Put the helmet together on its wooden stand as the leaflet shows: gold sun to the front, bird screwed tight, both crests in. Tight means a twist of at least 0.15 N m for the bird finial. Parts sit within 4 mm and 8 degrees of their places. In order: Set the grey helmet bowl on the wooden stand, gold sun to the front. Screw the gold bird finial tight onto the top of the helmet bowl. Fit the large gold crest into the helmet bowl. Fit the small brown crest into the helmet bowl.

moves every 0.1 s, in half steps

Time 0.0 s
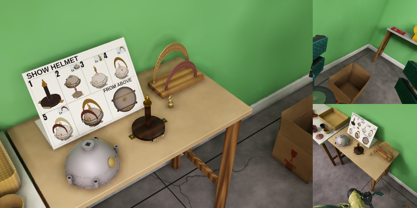C540 R658693524545520587589494455112e710592489

hold
B501500503
B503500510
B506500521
R497500501 B510500531
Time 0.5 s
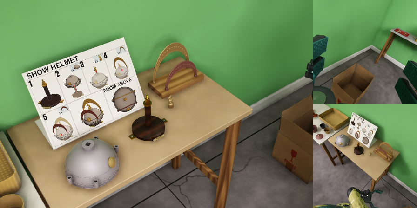C540 R652693525541520589591494459112e707592491

B513500541
B515501550
R498500499 B518501558
B520501563
B521501569
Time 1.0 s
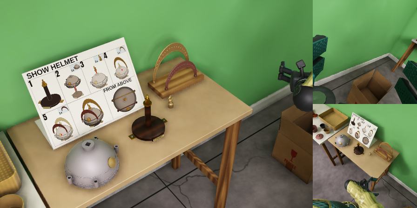C540 R624693525521520596598494480112e687592503

R498500499 B523502574
B524502577
B525502577
B525502577
B524502576
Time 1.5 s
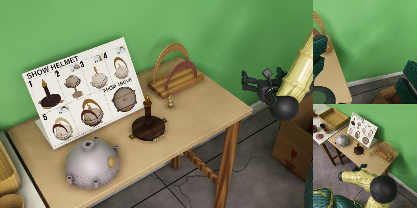C540 R585693515492520598599494509112e652592513

B523502573
B522502569
B520501563
B518501557
B515501550
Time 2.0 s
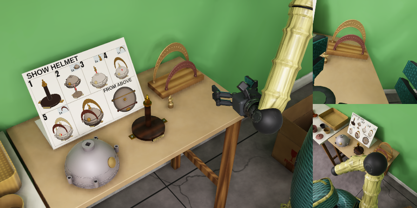C540 R557693499468520593594494533112e622592513

B513501541
B510501531
R502500501 B506501521
R503498502 B503501510
R503498502
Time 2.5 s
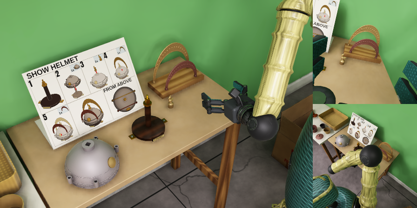C540 R549693492461520590591494541112e609592511

hold
hold
R498500499
R488500498498498496500
R471498498493494492500
R449496496487486483500
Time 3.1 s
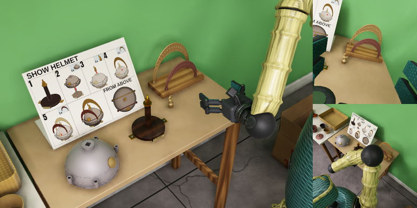C540 R546693492460523589590492543112e609592514

R426496493482480476500
R406494491479472472500
R391494489479466472500
R389492490479462472500
R390492488478458474500
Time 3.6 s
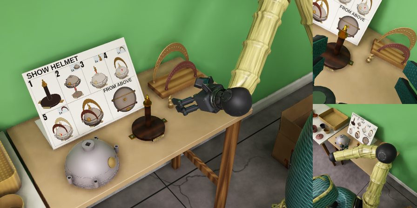C540 R520691489449550570572480567112e605601537

R390492488480454479500
R390492488481454485500e474560586
R400492489484458488500
R414494490486462492500
R440494491490470497500
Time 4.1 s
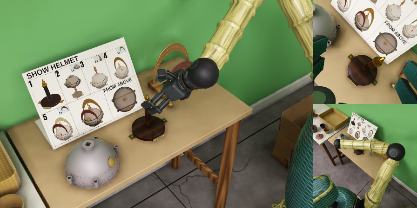C540 R492690487437568538538484591112e598615556

R465496494494482499500
R484496496
R494498499499496502500
hold
hold
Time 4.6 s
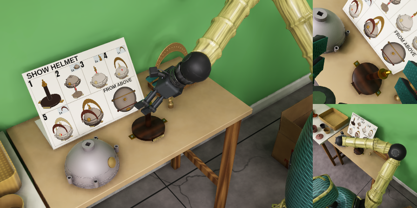C540 R487689486435569530529486595112e597618560

R491502495498496499500
R479506488498492499500
R462512483496486500500
R443516475494480499500
R425522469491474500500
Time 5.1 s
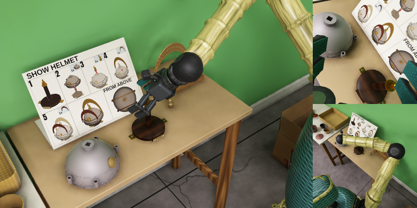C540 R479691482433571521519489597112e592622561

R415526463490468501500
R410526460491464504500
R410526460492464507500
R412532461491466508500
R415534463491468511500
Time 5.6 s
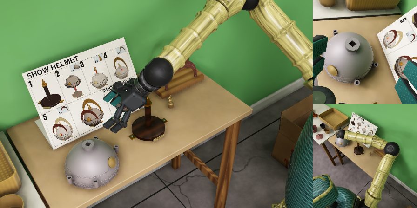C540 R455699472429570494489497599112e577638562

R426534467493470512500
R442530472493476512500
R460522482495484509500
R476514489497490505500
R490506494498494503500
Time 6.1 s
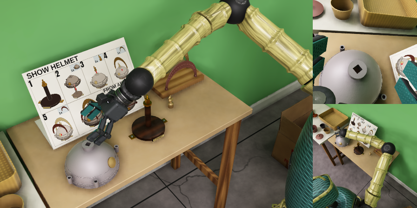C540 R440706466427564477470500595112e568650562

hold
hold
hold
R497508498499500502460
R493520496499500502460
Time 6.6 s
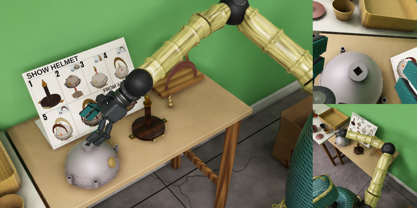C540 R440707465426563476469500595110e568652562

R490534494500500500460
R489540491
R491538492
R493530496
R496518500
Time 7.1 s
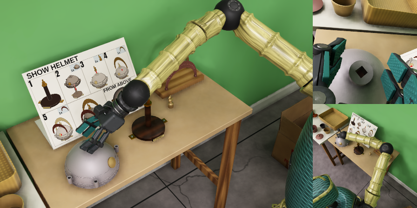C540 R437717464426563476469500595070e564656561

R498510499
R500506500
hold
hold
R501498498500500500460
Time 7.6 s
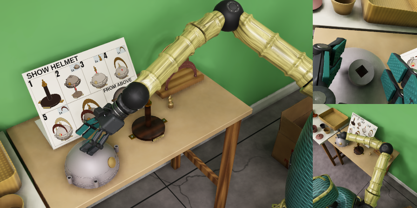C540 R437719464426563476469500595070e563657561

R501498498500500500460
R500500500500500500460
R500500500500500500460
R500500500498500499490
R500500500498500499490
R500500500500500500490
R500494500
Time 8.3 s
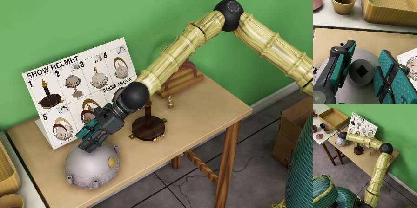C540 R437718464426563476469500595040e563657561

R502484501
R504464505
R511440509
R516426512
R520424514
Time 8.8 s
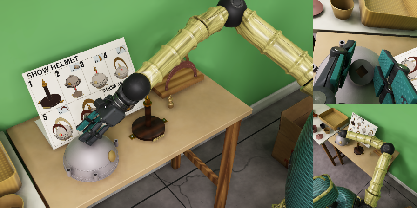C540 R438709466426563476469500595040e567652562

R515442511
R510460506
Re503504506
R503488499
R503492499
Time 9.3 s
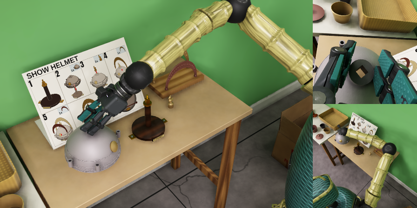C540 R440701468426563476469500595040e570650564

hold
hold
hold
R509484505500502500500
R515472511498504499500
R527450522499510497500
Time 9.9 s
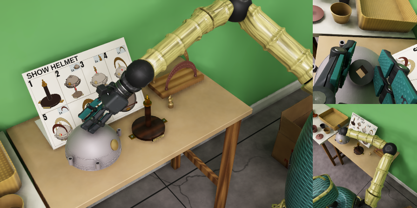C540 R441699469426564477471501596040e571649565

R535434531501516498500
R545418539501518498500
R550410545499520497500
R553410548499522497500
R555416549501524498500
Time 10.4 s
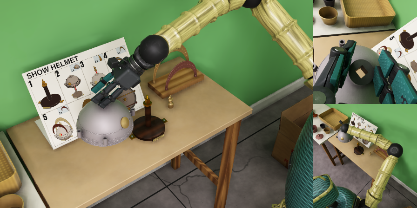C540 R453679480425566490488501599040e585635568

R562434553501522498500
R568452562500522500500
R574472572502522501500
R578488574502524501500
R576502569499524502500
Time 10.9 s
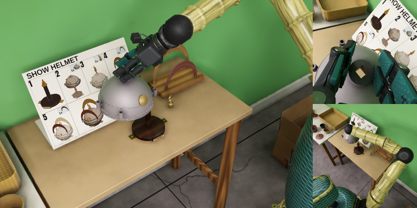C540 R472669497425565508510500599040e604626575

R568516562499522502500
R558534551501520503500
R545552539501518503500
R531564527501514503500e504516521
R519574515500508500500e490524517
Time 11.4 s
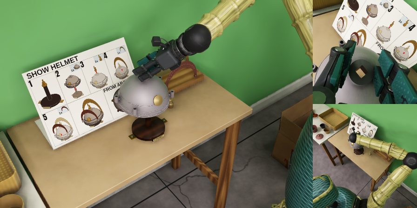C540 R485681510425563521528500596040e613627582

R509572508500504500500e484522512
R506564501e482520508
R504546498e484516505
R504536498e487512502
R504526498e490508501
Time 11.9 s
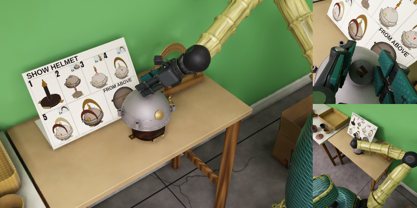C540 R486699512426563523530500595040e609633584

R505518498e495506502
R504510498e497504501
R503502499e498502499
hold
R504494498
hold
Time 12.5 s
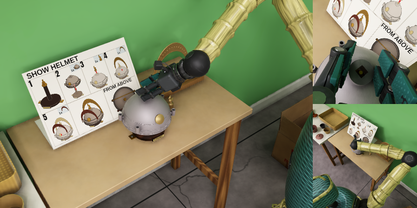C540 R486703511426563523530500596040e607634584

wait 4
R504492498
hold
hold
R503492499
hold
R503494499
R504498498500502500500
R504502498
R504508498500502500500
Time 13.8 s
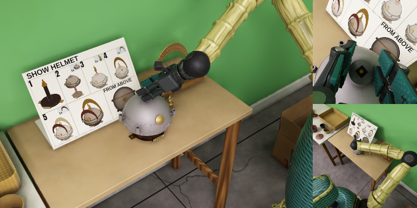C540 R486704511426563523530500595040e607634584

R503512499
R503514499
R501510498
R503506499
R504502498
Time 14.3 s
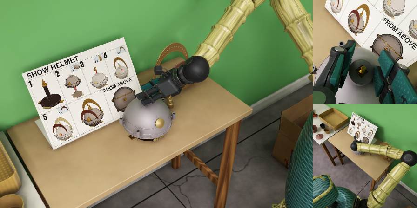C540 R486708511426563524531500595040e605636584

hold
hold
R501506498500500500529
hold
hold
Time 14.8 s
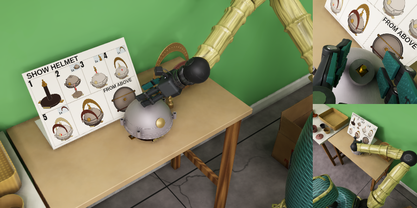C540 R486709511426563524531501595065e605636584

hold
hold
hold
R501496498
R504486498
R509474500502498497497
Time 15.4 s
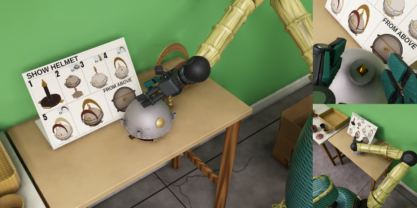C540 R487707511426563524531500595069e605635584

R514462503505494491500
R522462515513484482500
R528474527524470470500
R532490537529460461500
R530506540526454458500e533510523
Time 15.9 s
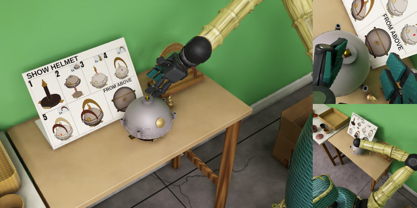C540 R494701518438576520503477597066e615630586

R527514541526450458497e519522527
R526524540524446458500
R525528537521444459500
R525530537519442458500
R524536539515438458500
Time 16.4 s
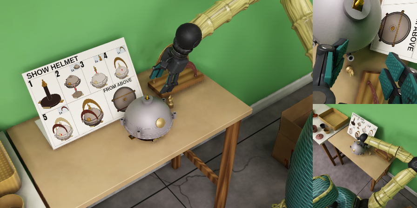C540 R502708529464593510443469576063e619637593

R525542537511432456500
R526548540508430458500
R527554541504430461500
R527558541499436465500e483558525
R523554536498454476500
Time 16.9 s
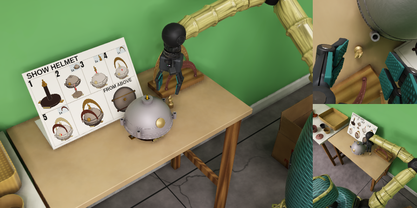C540 R509722540495600501403495524063e615651600

R520546530497472485500
R514530520499488493500
R506518510
hold
R500502500500500500500
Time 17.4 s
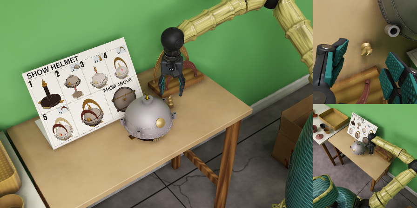C540 R511728544500600500401500515063e616656603

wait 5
R498500499
hold
hold
hold
R500510500500496500483
R500524500500494500477
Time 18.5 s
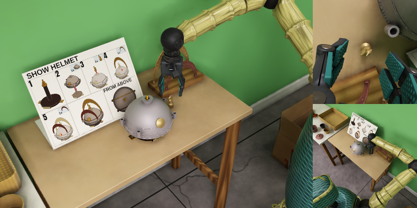C540 R511729544500600500401500514062e615657603

R498542499500488500500
R497554498500484500500
R498556499500488500500
R500548500500492500500
R501536498
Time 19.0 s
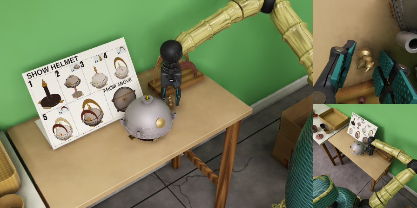C540 R511742544500600500400500504040e613662604

R499526497500498500500
R498516499
R500508500
R500504500
hold
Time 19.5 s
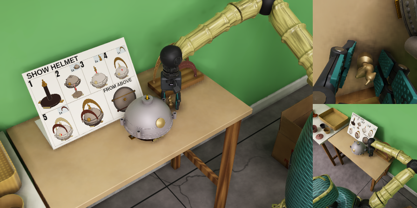C540 R511747544500600500400500503040e612664605

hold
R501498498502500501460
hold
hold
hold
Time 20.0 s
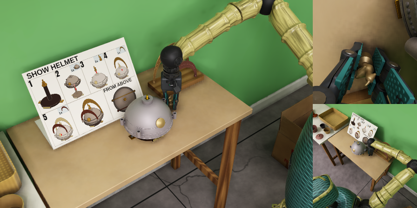C540 R511747544500600500400500503020e612664605

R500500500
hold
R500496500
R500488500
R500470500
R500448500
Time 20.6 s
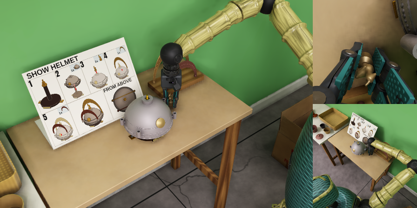C540 R511742544500600500400500503020e612663604

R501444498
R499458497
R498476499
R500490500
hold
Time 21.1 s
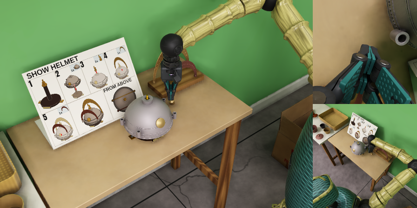C540 R511734544500600500400500503000e614659603

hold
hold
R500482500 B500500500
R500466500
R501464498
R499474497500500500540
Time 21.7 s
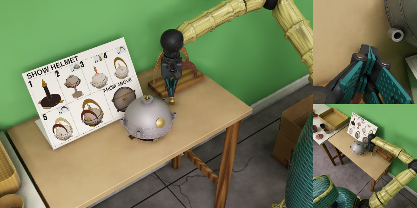C540 R511729544500600500400500503000e615657603

R498486499500500500540
R500496500500500500540
R500500500500500500540
R500500500500500500526
hold
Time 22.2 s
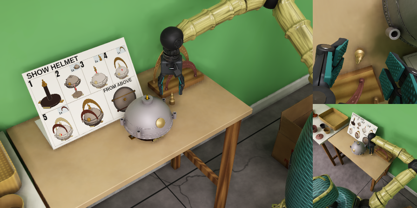C540 R511727544500600500400500503067e615656603

hold
hold
R501502503500490500492
R502502508498474499484
R505506515499456497500
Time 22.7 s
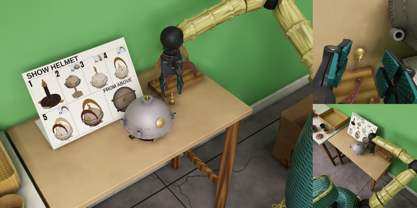C540 R511728545500600499401500489051e616657603

R507510520501442498491
R506520517500446500500
R505532515500458500497
R502544508500476500500
R502550501
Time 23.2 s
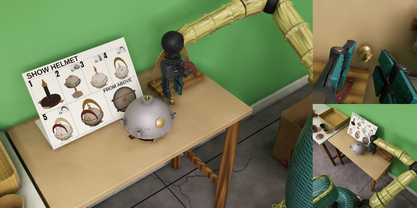C540 R512736549501600500412500453041e617664607

R501548498
R501540498
R501532498
R500526500
R500516500
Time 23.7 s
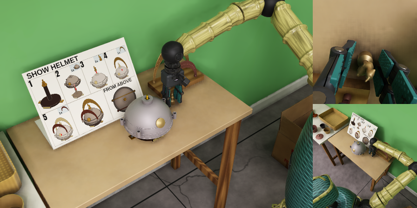C540 R512746549501600500412501453041e616668608

R500510500500500500460
hold
hold
hold
hold
R499490497
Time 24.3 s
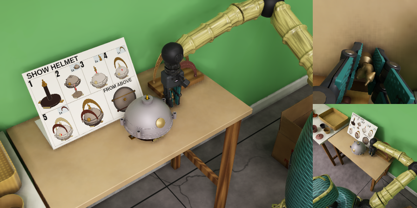C540 R512747549501600500412501453020e615668608

R499478497
R500458500
R500444500
R501450498
R501466498
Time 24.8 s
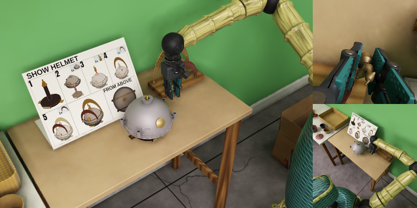C540 R513736549501600500412500453020e617664607

R498484499
R498494499
hold
hold
R499490497e499504502
R495476493500502500500
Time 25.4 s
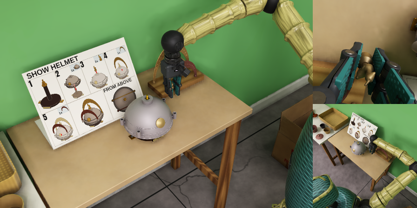C540 R512734549501600500412500453020e617663607

R488460481500508500500
R479446465502512501500
R467436449502518501500
R459428438500524500500
R458428432500524500500
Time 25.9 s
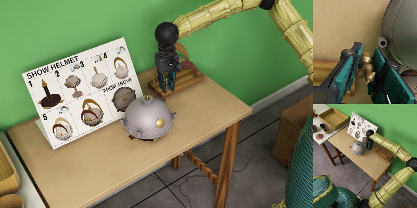C540 R505718538501600500406500466020e609654599

R456430431500526500500
R453432432499526502500
R455436433501524503500
R459448438502520501500
R464466443500516500500
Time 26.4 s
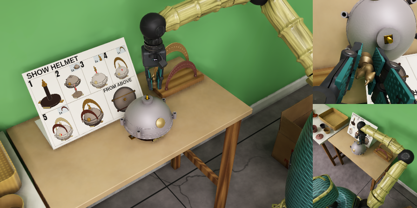C540 R493701520500600500401500488020e596642583

R469486453499510502500
R478498467
R485504478
R492506486500500500500
R497502494
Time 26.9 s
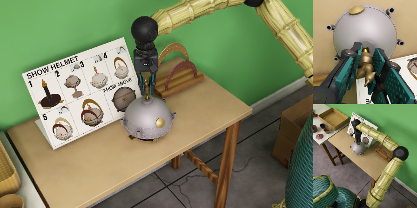C540 R487700511500600500400500493020e589641576

hold
hold
R501500498
hold
hold
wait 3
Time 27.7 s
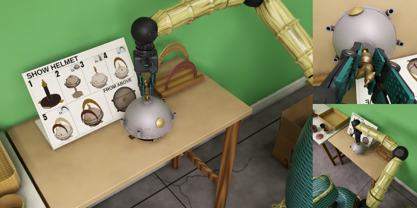C540 R487700511500600500400500493020e589640576

R503504499
R503510499
R501516498
R500520500
R500520500
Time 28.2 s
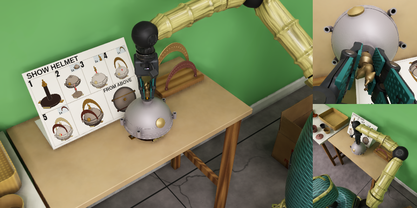C540 R488704511500600500400500493020e588642577

R500516500
R501514498
R501508498
hold
R502502497498506499500
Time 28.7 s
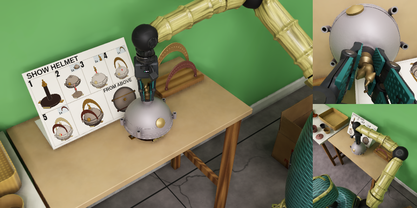C540 R487706511500600500400500494020e588643577

R502502497498534499500
R502502497500564500500
R502502497500588500500
R501502498500602500500
R501502498500608500500
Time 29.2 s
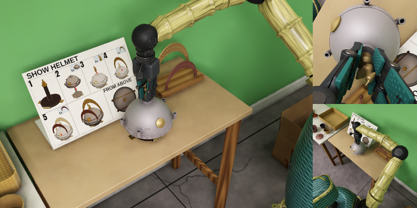C540 R487706511500600500422500562020e590636573

R501502498500610500500
R501502498500610500500
R501502498500610500500
R501502498500610500500
R501502498501610498500e513450450
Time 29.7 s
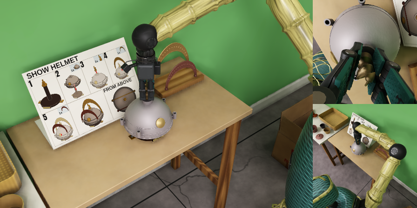C540 R487707511500600500515500599020e593624564

R501502498501608498500
R503502499500608500500
R503500499500610500500
R503500499501608498500e508452429
R503500499501608498500
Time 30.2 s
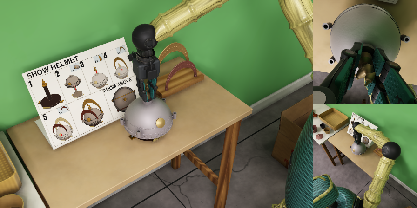C540 R487707511499600499593501537020e596611548

R503500499501610498500
R503500499501610498500
R503500499501606498500
R503500499501594498500e499488465
R503500499501578498500e498506512
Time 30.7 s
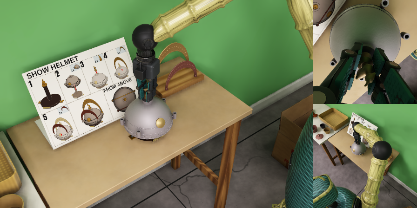C540 R487707511499600500583501444020e598603532

R503500499501546498500e497510521
hold
hold
R503500499498500499500
hold
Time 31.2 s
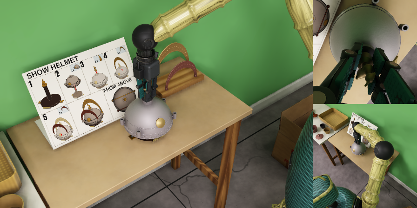C540 R487707511499600500575500434020e597604535

R503500499501500498520
hold
hold
hold
R500500500500496500500
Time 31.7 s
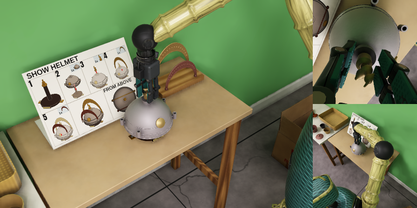C540 R488707511500600500575500434040e597604534

R501498498500484500500e498512531
R500496500500466500500e497526558
R499498502498438499500
R498498499498414499500
R498498499500402500500
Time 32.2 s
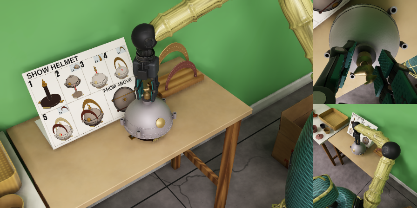C540 R488706511500600500599500483040e596611548

R500500500500396500500
R500502500499392502500
R500500500499392502500
R501500498500392500500
R501500498500392500500
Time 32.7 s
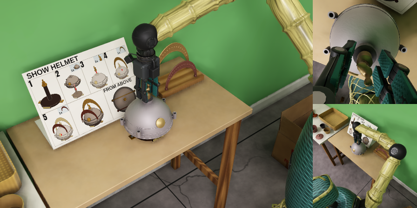C540 R488706511500600500564500576040e594624564

R500502500500392500500
R500500500500394500500
R499500497501400498500e490530522
R499500497501406498500e492522514
R501500498500406500500
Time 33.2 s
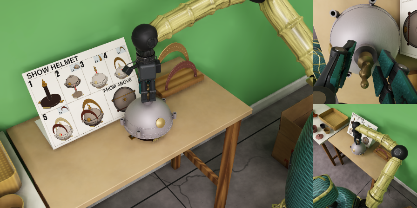C540 R488706511500600500473499596040e591634572

R502500501498398499500
R499502502500396500500
R498502499500396500500
R499498497500396500500
R501500498500396500500
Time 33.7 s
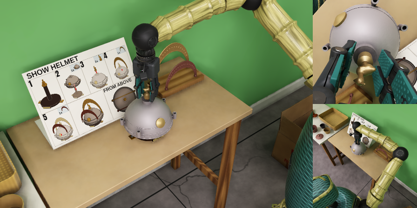C540 R488706511499600500404500529040e588645579

R501502498500398500500
R498500499500398500500
R500500500501396498500
R501500498501398498500
R500500500500398500500
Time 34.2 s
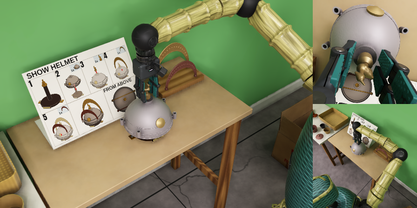C540 R488706511500600500423500436040e585654583

R500500500500396500500
R500500500500396500500
R499500497500400500500
R501500498500412500500
R501500498500450500500
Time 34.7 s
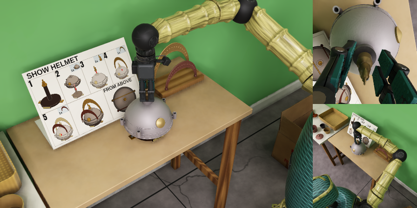C540 R488706511500600500501500400040e582662585

R500500500500484500500
hold
R500500500500502500460
hold
hold
hold
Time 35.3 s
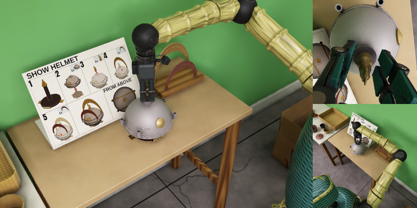C540 R488706511500600500503500400040e582663585

hold
hold
hold
R501500498
R501500498500506500500
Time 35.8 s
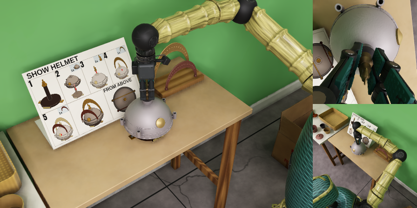C540 R488706511500600500503500400020e582663585

R501500498500530500500
R501500498500556500500
R501500498500580500500
R501500498500596500500
R501500498500602500500
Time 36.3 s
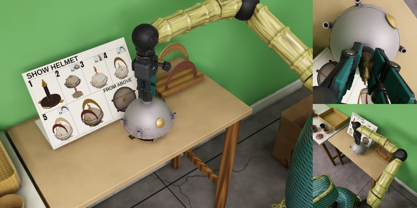C540 R488706511500600500447500415020e584658584

R501500498500604500500
R501500498500604500500e508474491
R501500498500604500500
R500500500500604500500
R503500499500604500500
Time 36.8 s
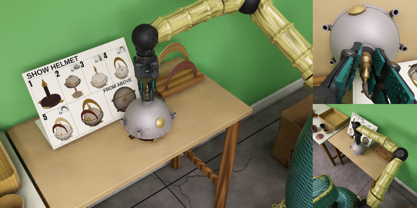C540 R487706511500600500400500498020e586649581

R503500499500604500500
R503500499500604500500
R503500499500604500500
R503500499500606500500
R503498499501608498500
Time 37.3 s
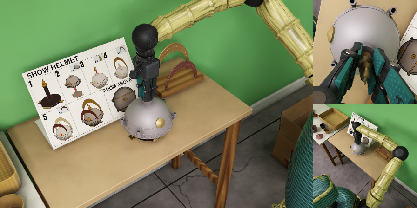C540 R487706511499600500445500583020e589639575

R503498499501610498500
R503498499500610500500
R503498499500608500500
R503498499501608498500
R503498499501610498500
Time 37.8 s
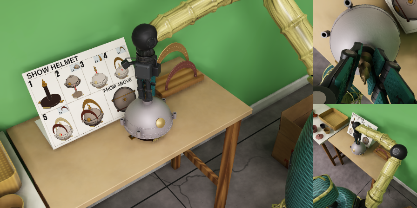C540 R487706511500600500544500590020e593627566

R503498499500610500500
R503498499501608498500
R503498499501608498500
R503498499501608498500
R503498499501608498500
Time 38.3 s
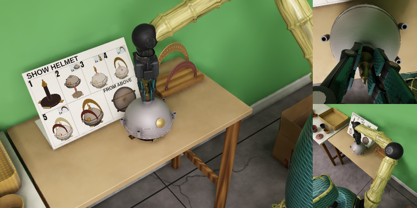C540 R487706511500600499600501507020e596615553

R503498499501610498500e508452424
R503498499501598498500e505470447
R503498499501578498500e500488475
R502496501501550498500
R503496499501522498500
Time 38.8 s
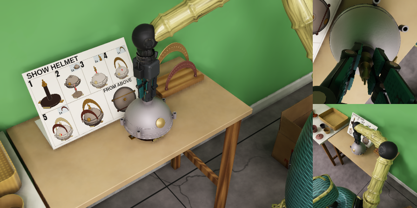C540 R487706511500600500575500433020e597608541

hold
hold
R503496499500498500520
hold
hold
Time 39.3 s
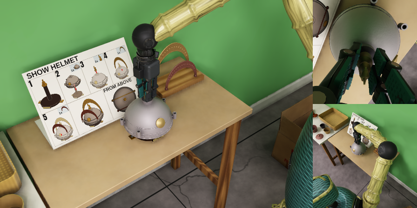C540 R488706511499600500573500432032e597607541

R500500500
R498502499501496498500
R500502500500484500500
R500502500500464500500
R500502500500430500500
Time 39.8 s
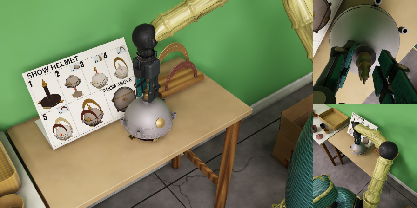C540 R488706511500600500582500443040e597609544

R498500499500404500500
R500500500500394500500
R500500500500392500500
R500500500500392500500
R501500498500392500500
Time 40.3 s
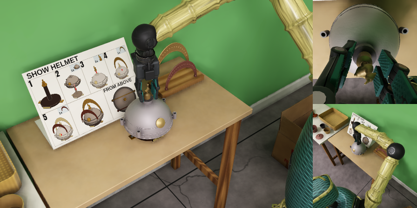C540 R488706511500600500593500538040e594621560

R501500498500392500500
R500500500500392500500
R498502499500392500500
R500502500500394500500
R501500498500392500500
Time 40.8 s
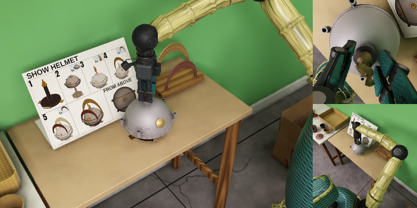C540 R488706511499600500515500599040e591634572

R501500498500392500500
R500500500501392498500
R498500499501392498500
R498500499498396499500
R501500498500396500500
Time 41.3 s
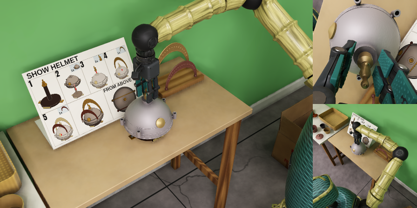C540 R488706511500600500422500563040e588645579

R501500498500396500500
R499500497500398500500
R500502500500398500500
R500502500500396500500
R500500500500398500500
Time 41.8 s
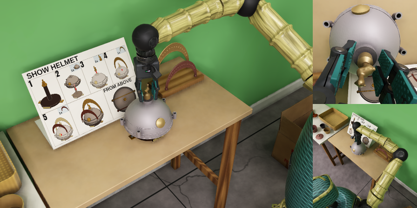C540 R488706511499600500405499469040e585654583

R501500498501398498500
R501500498501398498500
R498500499500396500500
R498500499500396500500
R500500500500398500500
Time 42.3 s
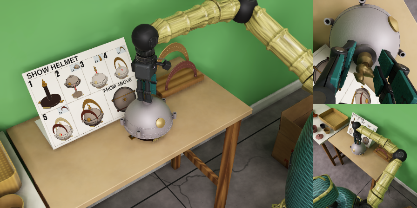C540 R488706511500600500474500403040e582662585

R501500498500420500500
R501500498500462500500
hold
hold
R500500500500502500460
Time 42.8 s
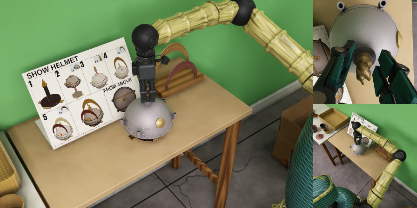C540 R488706511500600500510500401040e581665586

hold
hold
hold
hold
hold
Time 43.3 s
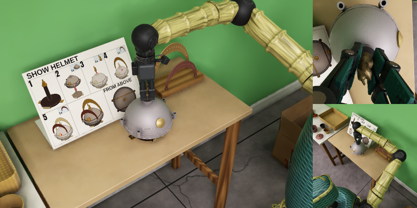C540 R488707511500600500510500400020e581665586

R501498498500516500500e498502499
R501498498500542500500
R501498498500570500500
R501498498500590500500
R501498498500600500500
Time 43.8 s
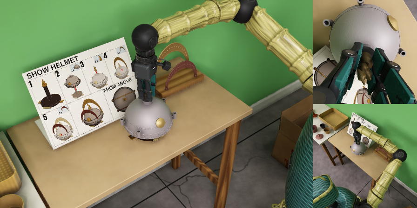C540 R488707511500600500452500412020e582662585

R501498498500602500500
R501498498500602500500
R501498498500604500500e508472491
R501498498500602500500
R501498498500602500500
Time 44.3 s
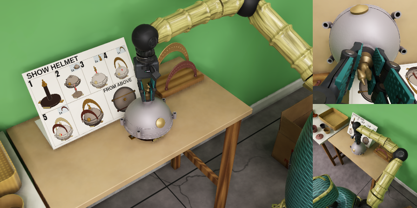C540 R487707511500600500400500491020e585654582

R501498498500604500500
R501498498500604500500
R503498499500604500500
R503498499500602500500
R503498499501602498500
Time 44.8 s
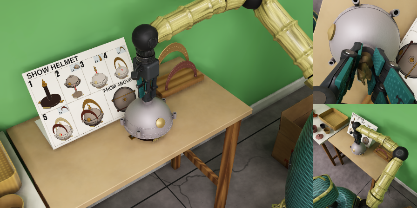C540 R487707511500600500438500579020e588644578

R501498498500606500500
R503498499500608500500
R503498499500608500500
R503498499501608498500
R503498499501608498500
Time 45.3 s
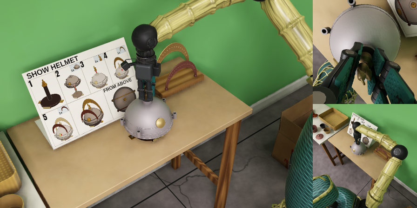C540 R487707511500600500536500593020e591632570

R503498499500608500500
R503498499500608500500
R503498499501608498500
R503498499501608498500
R503496499500608500500
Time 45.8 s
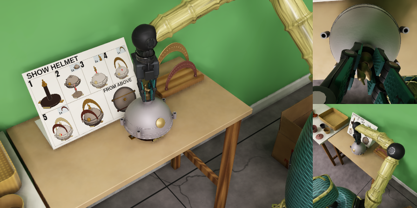C540 R487707511500600500599501516020e595620559

R503496499501608498500
R503496499501606498500
R503496499501592498500
R503496499501574498500
R503496499501542498500
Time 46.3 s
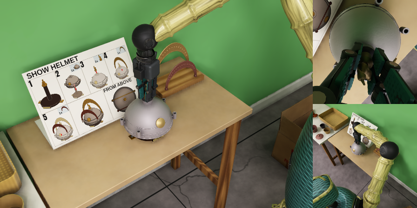C540 R487707511499600500577500437020e597609544

R503496499501514498500
hold
hold
R503496499501500498521
hold
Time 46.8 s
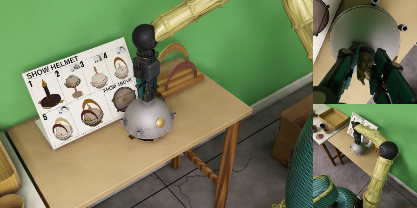C540 R488706511500600500575500434036e597608543

hold
R498500499500498500500
R498502499500492500500
R500502500500478500500
R500502500500454500500
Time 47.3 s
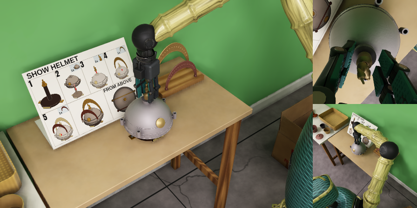C540 R488707511500600500583500444041e597609544

R500500500500422500500
R500500500500400500500
R500500500500394500500
R500502500500394500500
R501502498500392500500
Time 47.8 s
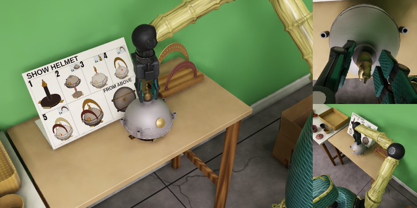C540 R488707511500600500593500536041e594620559

R501500498500392500500
R500500500500392500500
R500500500500392500500
R500500500500392500500
R499500497500392500500
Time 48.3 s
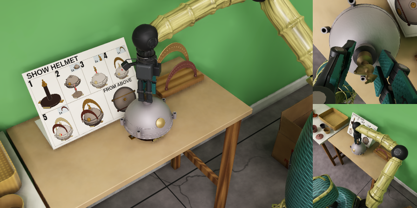C540 R488707511499600500515500599041e591633571

R499500497500392500500
R500502500501394498500
R500502500501396498500
R500500500498396499500
R500500500498398499500
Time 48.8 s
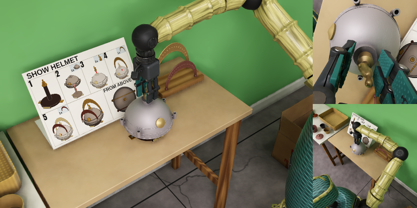C540 R488707511500600500424500565041e588644578

R501500498500398500500
R499500497500398500500
R501500498500398500500
R500500500500396500500
R500500500500396500500
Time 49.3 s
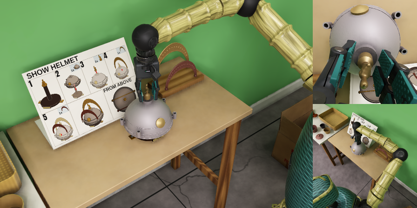C540 R488706511500600500404500472041e585654582

R498500499500398500500
R501500498500398500500
R500502500502398501500
R500500500500396500500
R501500498501398498500e487534506
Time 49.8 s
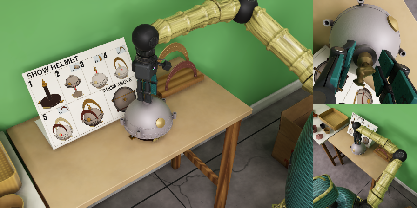C540 R488707511500600500471500404041e582662585

R499500497500402500500
R498502499500430500500
R500500500500470500500
hold
R501498498500502500460
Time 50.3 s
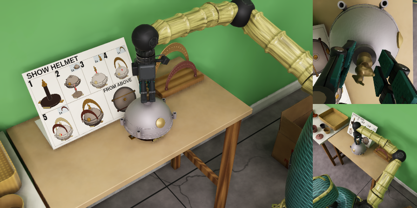C540 R488707511500600500512500401041e581667586

hold
R500500500
hold
hold
R501500498500516500500
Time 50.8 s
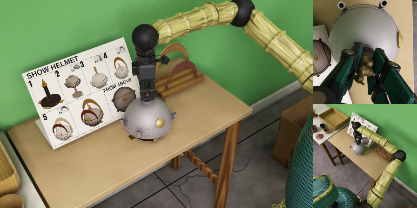C540 R488707511500600500509500400020e581667586

R501500498500542500500
R501500498500570500500
R501500498500590500500
R501500498500600500500
R501500498500602500500
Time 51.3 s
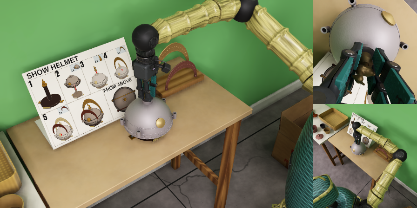C540 R488707511500600500438500422020e583661585

R501500498500604500500e507474492
R500500500500604500500
R500500500500604500500
R500500500500604500500
R501500498500604500500
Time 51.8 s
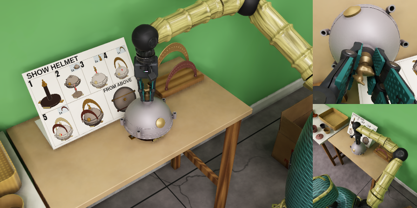C540 R487707511500600500401500510020e585652582

R503500499500604500500
R503500499500602500500
R503500499500602500500
R503500499500604500500
R503500499500606500500
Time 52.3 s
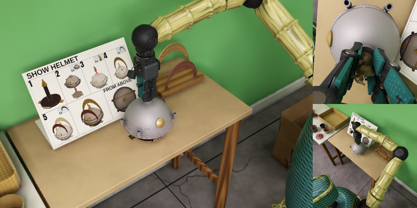C540 R487707511500600500455500589020e588642577

R503500499500606500500
R503500499500608500500
R503500499500608500500
R503500499500608500500
R503500499500608500500
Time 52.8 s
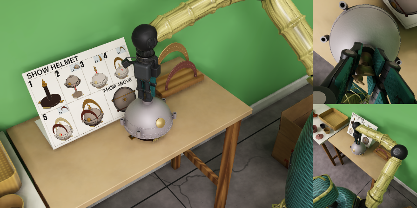C540 R487707511499600500554501584020e592631570

R503500499501608498500
R503500499501608498500
R503498499501608498500
R503498499501608498500
R503498499501608498500
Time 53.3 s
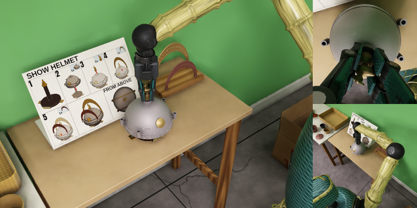C540 R487707511499600499600501496020e595618558

R501498498501604498500
R501498498501586498500
R501498498501562498500
R501498498501532498500
hold
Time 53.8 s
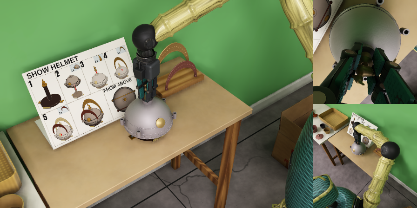C540 R487707511499600499581500441020e597610546

hold
hold
R501498498501498498520
hold
hold
hold
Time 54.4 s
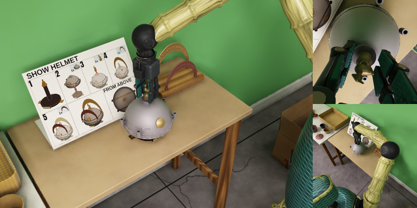C540 R488707511500600500581500442040e596610546

hold
R500500500500492500500
R500502500500476500500
R500502500500450500500
R500502500500422500500
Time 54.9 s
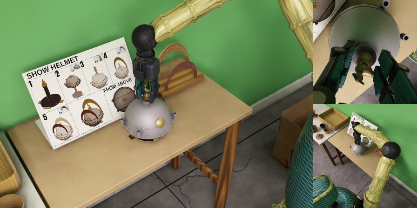C540 R488707511500600500591500460040e596612549

R500500500500404500500
R500500500500396500500
R500500500500392500500
R500500500500392500500
R501500498500392500500
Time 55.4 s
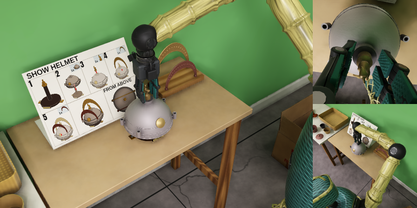C540 R488707511500600500584500555040e593625564

R501500498500392500500
R500500500498392499500
R500502500498392499500
R500502500500392500500
R501500498500392500500
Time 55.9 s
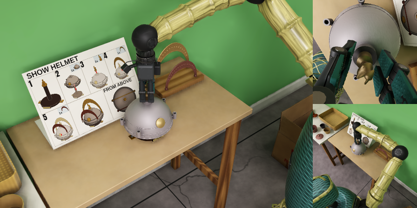C540 R488707511500600500495500600040e590637574

R499500497500394500500
R500500500500396500500
R500500500500398500500
R501500498500398500500
R499502497500398500500
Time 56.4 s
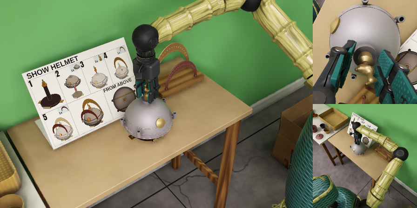C540 R488707511500600500413500549040e587648580

R498502499500396500500
R500500500500396500500
R501500498501396498500
R501500498501398498500
R498500499500398500500e490536510
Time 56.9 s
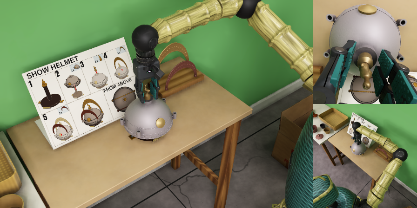C540 R488707511500600500411500454040e584657583

R500500500500398500500
R500500500500398500500
R501500498500398500500
R501500498500398500500
R500500500500408500500
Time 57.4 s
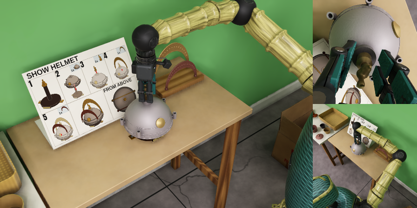C540 R488707511500600500490500401040e581665586

R498500499500444500500
hold
hold
R500500500500500500460
hold
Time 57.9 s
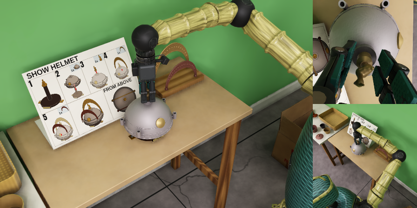C540 R487707511500600500515500401035e581667586

hold
hold
R501498498500504500500
R501498498500526500500
R501498498500550500500e501492498
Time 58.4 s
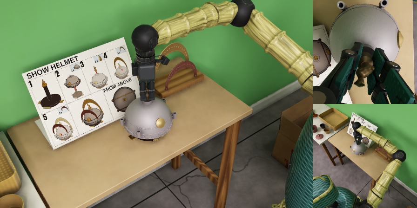C540 R487707511500600500506500400020e581666586

R501498498500574500500
R501498498500594500500
R501498498500602500500
R501498498500604500500
R501498498500604500500
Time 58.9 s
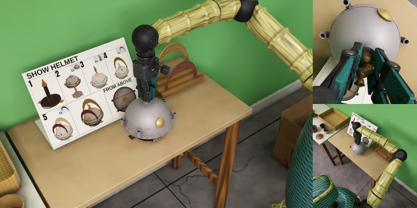C540 R487707511500600500428499431019e583660584

R501498498500602500500
R501498498500602500500
R501498498500604500500e508474491
R501498498500604500500
R501498498500602500500
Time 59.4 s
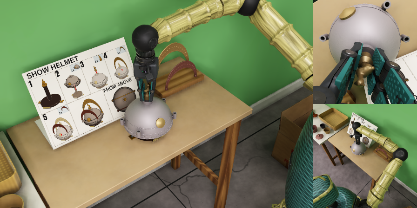C540 R487707511500600500403500523019e586651582

R501498498500602500500
R501498498500604500500
R501498498500604500500
R501498498500606500500
R501498498500608500500
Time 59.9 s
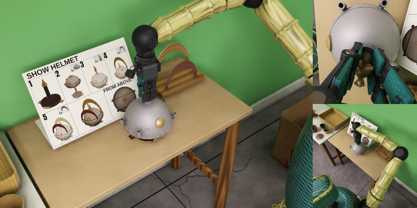C540 R487707511500600500467500594019e589641576

R503498499500608500500
R503498499500608500500
R503498499500608500500
R501498498500608500500
R501498498500608500500
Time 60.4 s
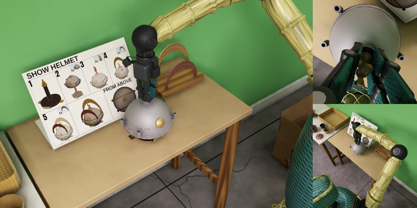C540 R487707511500600500565500576019e592629568

R501498498500608500500
R503498499500608500500
R503498499501608498500
R503496499501608498500
R503496499501598498500
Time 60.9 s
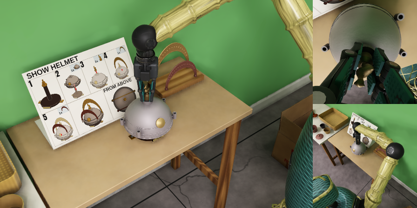C540 R487707511500600499599500483020e595617555

R503496499501580498500
R503496499500556500500
R501496498500526500500
hold
hold
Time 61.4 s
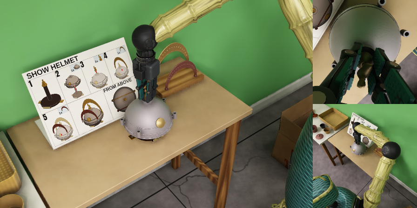C540 R487707511500600500583500445020e596612548

R503496499500502500524
hold
hold
R500498500
hold
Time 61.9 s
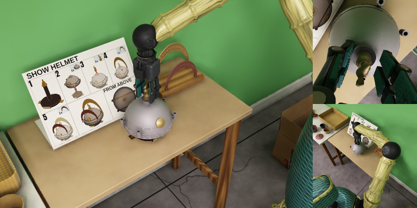C540 R488707511499600500583500444045e596611548

hold
R500494500500498500500
R500484500500490500500
R502468501500480500503
R502448504500468500500
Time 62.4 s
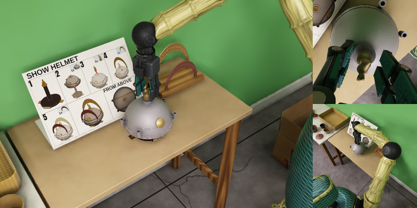C540 R488703511500600500587500451047e597611549

R505436515498452503500
R511440529497438510500
R520454553495428513500
R530472572494422519500
R536488587494420527503
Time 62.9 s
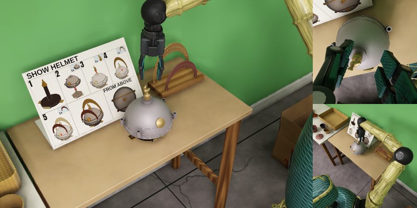C540 R492689522490599494599510509048e610617569

R538496595497418530500
R538498595500418532500
R538498595504418534500
R539498593506420538503
R538498595510422540500
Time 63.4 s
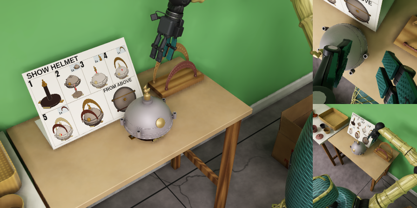C540 R503688549469593479556536575054e634641600

R537498592513424542500
R535500589517430542500
R534504586519434543500
R534510582521436544500
R534518582523438545503
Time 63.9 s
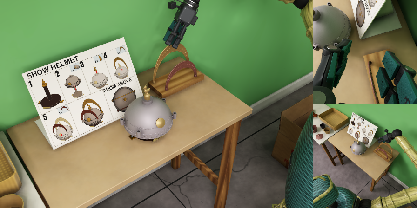C540 R513689574451581466482528594054e657667616

R533528583524446543500
R532534581521454540500
R528532569515468529500
R521530556509482517500
R514520536505492507500
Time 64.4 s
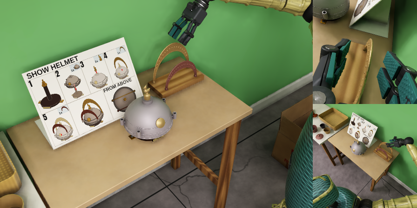C540 R521698595441570459443501582057e672685621

R509510521
R505504507
hold
hold
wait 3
R498498499
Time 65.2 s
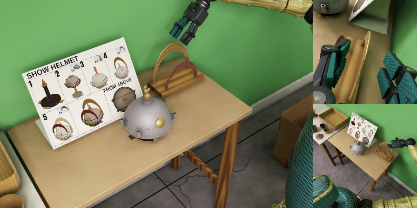C540 R522699598441569459443500582057e674686621

R497498498
hold
hold
hold
R503510499500500500475
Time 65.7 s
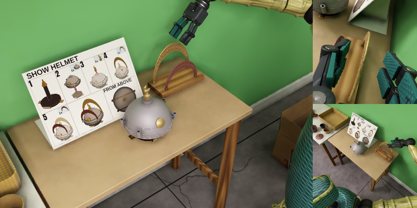C540 R522699598441569459443500582057e674686621

R506520501
R507534504
R508542507
R504542505
R502536501
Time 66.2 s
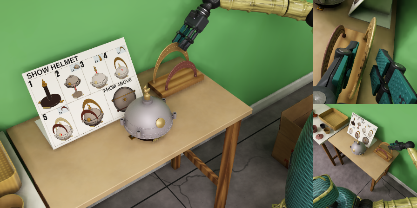C540 R524710599441569459443500582032e676689621

R501528498
R501522498
R501516498
R501510498
hold
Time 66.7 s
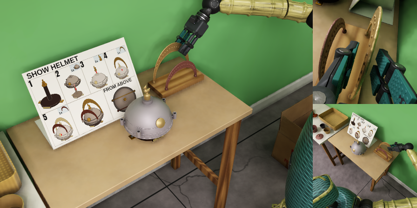C540 R524715599441569459443500582032e677691621

hold
R498498499500498500468
hold
hold
hold
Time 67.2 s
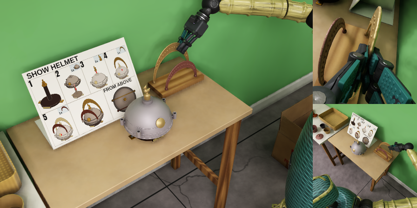C540 R524715599441569458442500582005e677691621

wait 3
R501494498
R501488498
R501472498
R501458498
R501444498
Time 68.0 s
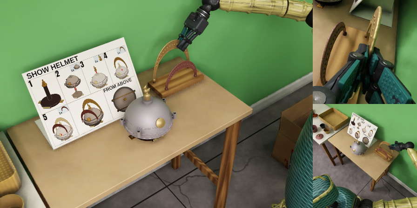C540 R524710599442570458442500581005e677690621

R500442500
R498454499
R499468497
hold
R501492498
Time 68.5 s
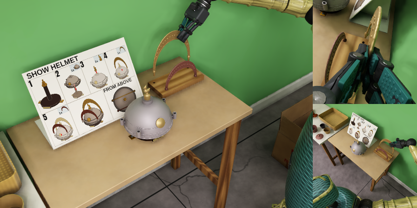C540 R524700599442570458442500581005e675686621

hold
hold
R496492491
R491484479
R482470462
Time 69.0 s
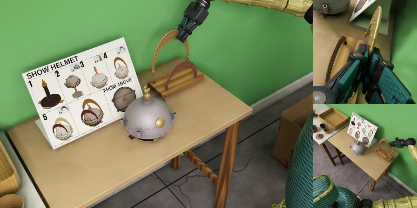C540 R522698596442570458442500582005e674685621

R476456449e471478498
R468446436e461472496
R464440426
R462440421
R465442420498500503500
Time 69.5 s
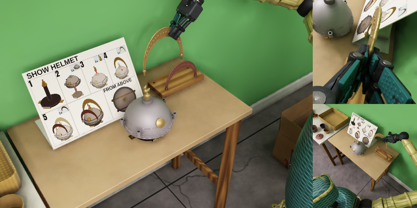C540 R513683577442570458442500582005e663676619

R469452416
R475466410
R481482404
R487492401
R488500399
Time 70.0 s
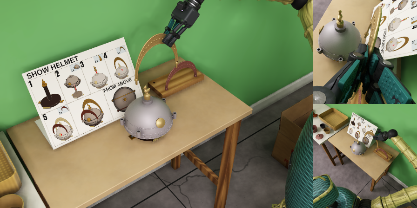C540 R507678552441569458442500582005e653665615

R486506403
R478510409
R469514420
R461522434
R457528446
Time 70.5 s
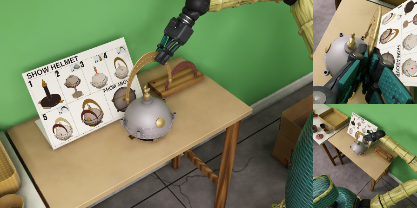C540 R499682530441569458442500581005e640657610

R463532460
R472534473
R485532487
R495528497
R500518500
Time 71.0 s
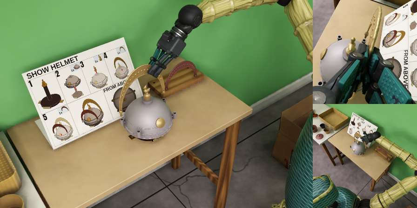C540 R493691524441569458442500581005e632656608

R502510501
hold
R501500498
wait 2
R502498501
R502502501
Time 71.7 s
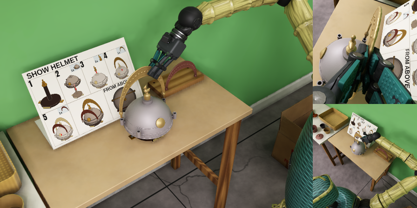C540 R493693524441569458442500581005e632657608

R502508501
R500514500
R500516500
R501516498
R501516498
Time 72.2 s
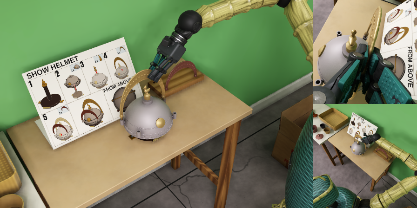C540 R493697524441569458442500581005e632658609

R501516498
R500512500
R502508501
hold
hold
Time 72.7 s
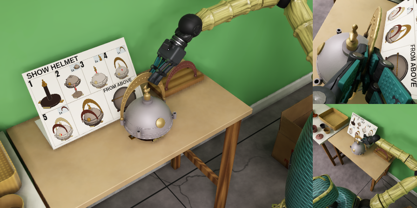C540 R493700525441569458442500582005e632659609

hold
R500504500501498498510
hold
hold
hold
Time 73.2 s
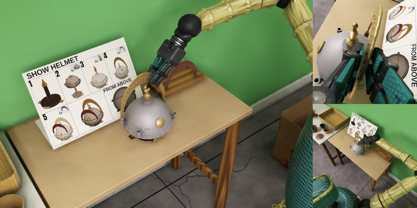C540 R494700525442570458441500581016e631659609

R503496499499500502506
R505490503
R515478511500502500508
R525466521
R535460536500500500507
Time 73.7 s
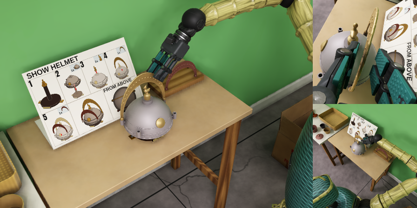C540 R498695528441569458442500582033e636659611

R544462552
R546476565501500498507
R547496575
R546514581501500498507
R548530585501500498500
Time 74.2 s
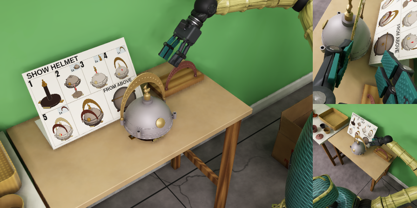C540 R511693549441570459442500582050e653668616

R547536584501500498506
R548538582
R546538581501500498500
R544538580502500497500
R540536571
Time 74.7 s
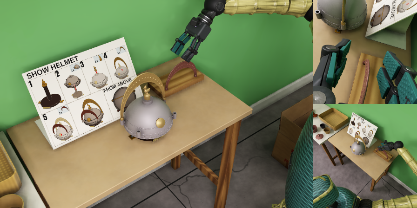C540 R524703572442571459442500582056e672682620

R534532558
R524524543
R515514527
R507506511
R502502504
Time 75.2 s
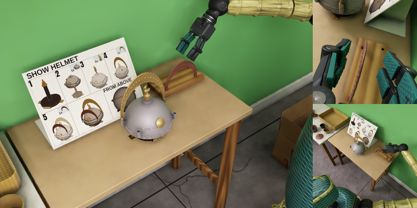C540 R529708581443571459442500582056e679688621

R500500500
hold
hold
R501508498502500501476
R504520500
R507534504
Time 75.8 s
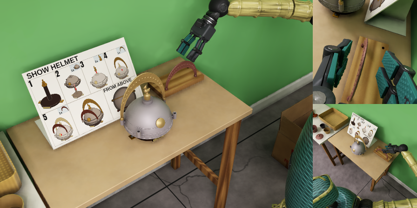C540 R529710581442571460442499582044e680689621

R506544506500502500500
R503542502
R503536499
R501528498
R500524500
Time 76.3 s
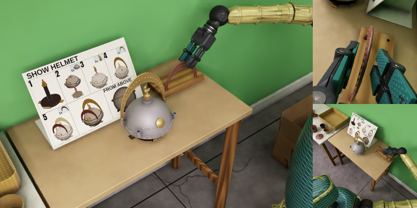C540 R530721582442571460443500582032e683693621

R500516500
R501510498
hold
hold
R498500499500500500468
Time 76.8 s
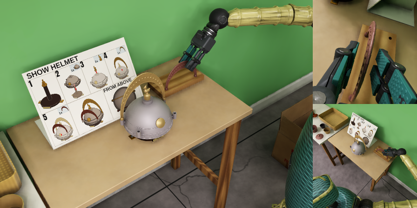C540 R530724582442571460443500582032e683693621

hold
hold
hold
R501498498
R501492498
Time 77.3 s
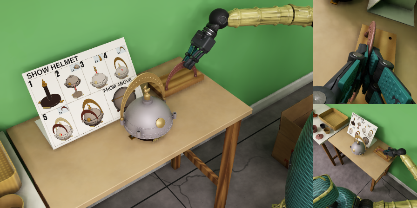C540 R530724582442571460443500582005e683693621

R500486500
R500472500
R501460498
R501448498
R501444498
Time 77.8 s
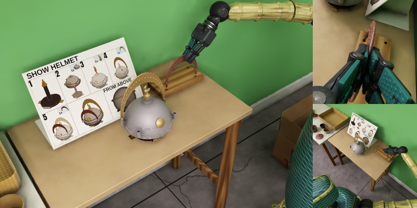C540 R530714582442571460443500582005e682691621

R499454497
R498470499
R500484500
hold
hold
hold
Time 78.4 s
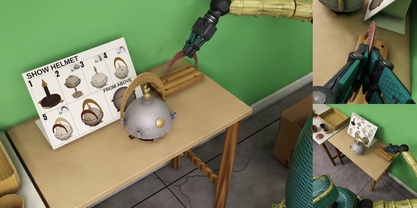C540 R530709582442571460443500582005e681689620

R502494488
R503486474
R506476453
R511468432499498502500e496494500
R512460417
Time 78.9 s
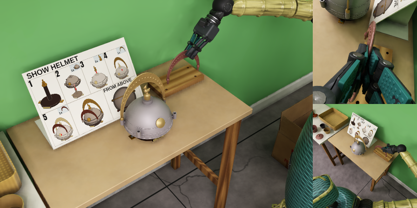C540 R532704572442571460443499582005e681688620

R514456407
R512454401
R510456402
R497462404
R481470404
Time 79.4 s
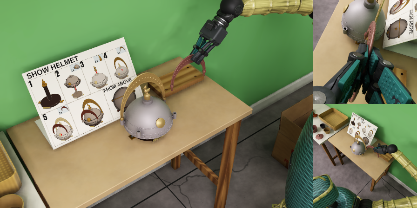C540 R534693546442571460443499582005e674678619

R465476404
R455482405
R448486409e415442479
R445488411
R442496419
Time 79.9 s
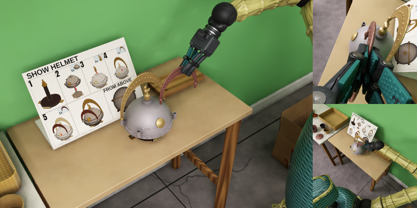C540 R521689520442571460442500582005e652660613

R439506429
R438516444
R440526457
R450532467
R462534478
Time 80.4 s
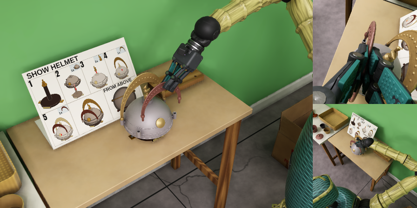C540 R505694505442571459442500582005e631651606

R480532491
R492530498
R498522499
R500512500
R500504500
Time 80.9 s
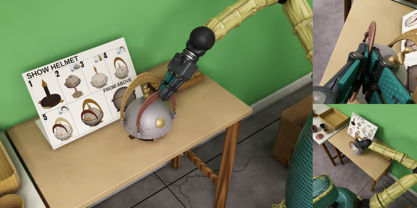C540 R502701503442571459442500582005e627652605

hold
hold
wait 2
R502500501
hold
R502498501
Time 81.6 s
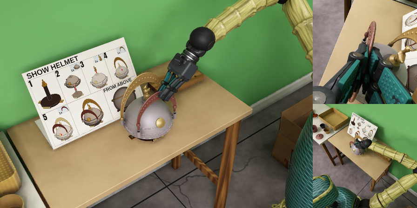C540 R503702504442571459442500582005e627652605

hold
hold
R501500498
R499504497
R499508497
R500512500
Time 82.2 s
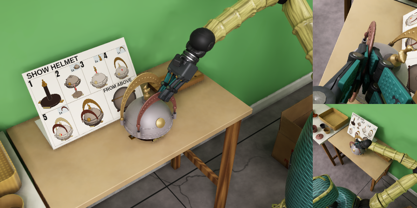C540 R502703503442571459442500582005e627652605

R502516501
R500518500
R501518498
R501514498500498500500
R501512498
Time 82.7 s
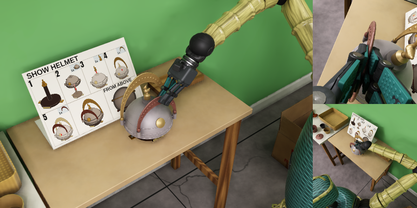C540 R502708503442571459442500581005e626654606

R500510500
hold
hold
R500502500500500500510
hold
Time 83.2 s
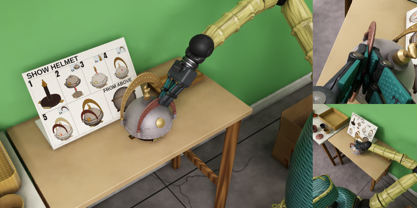C540 R502709503442571459442500581005e626654606

hold
hold
R504496500500500500519
R507490504
R517480507500500500526
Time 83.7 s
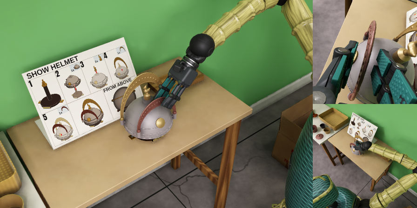C540 R503708504442571459442500581035e627654606

R529468510
R543456506500500500526
R556450499
R569452488500500500524
R578454475
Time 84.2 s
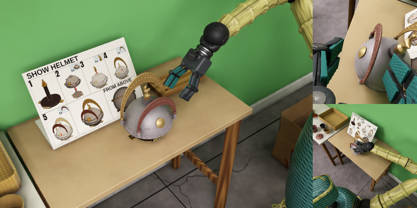C540 R516697505442570459442500582084e640653608

R579458471
R569466472
R551476479
R534484485
R518490489
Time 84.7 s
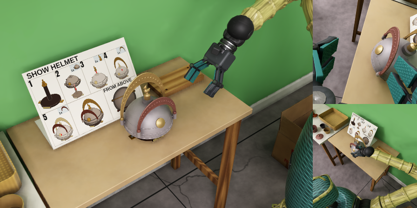C540 R533689499442570459442499582089e651650608

hold
hold
R500500500
hold
hold
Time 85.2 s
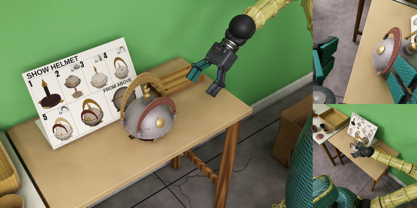C540 R534688498442570459442500581089e651650608

hold
hold
hold
hold
hold
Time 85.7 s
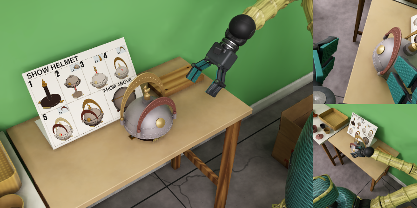C540 R534688498442570459442500581089e651650608

hold
hold
hold
hold
hold
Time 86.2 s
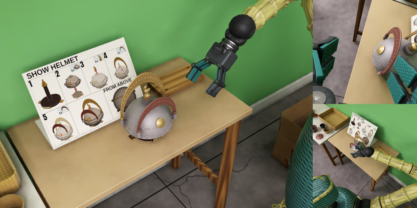C540 R534688498442570459442500581089e651650608

done
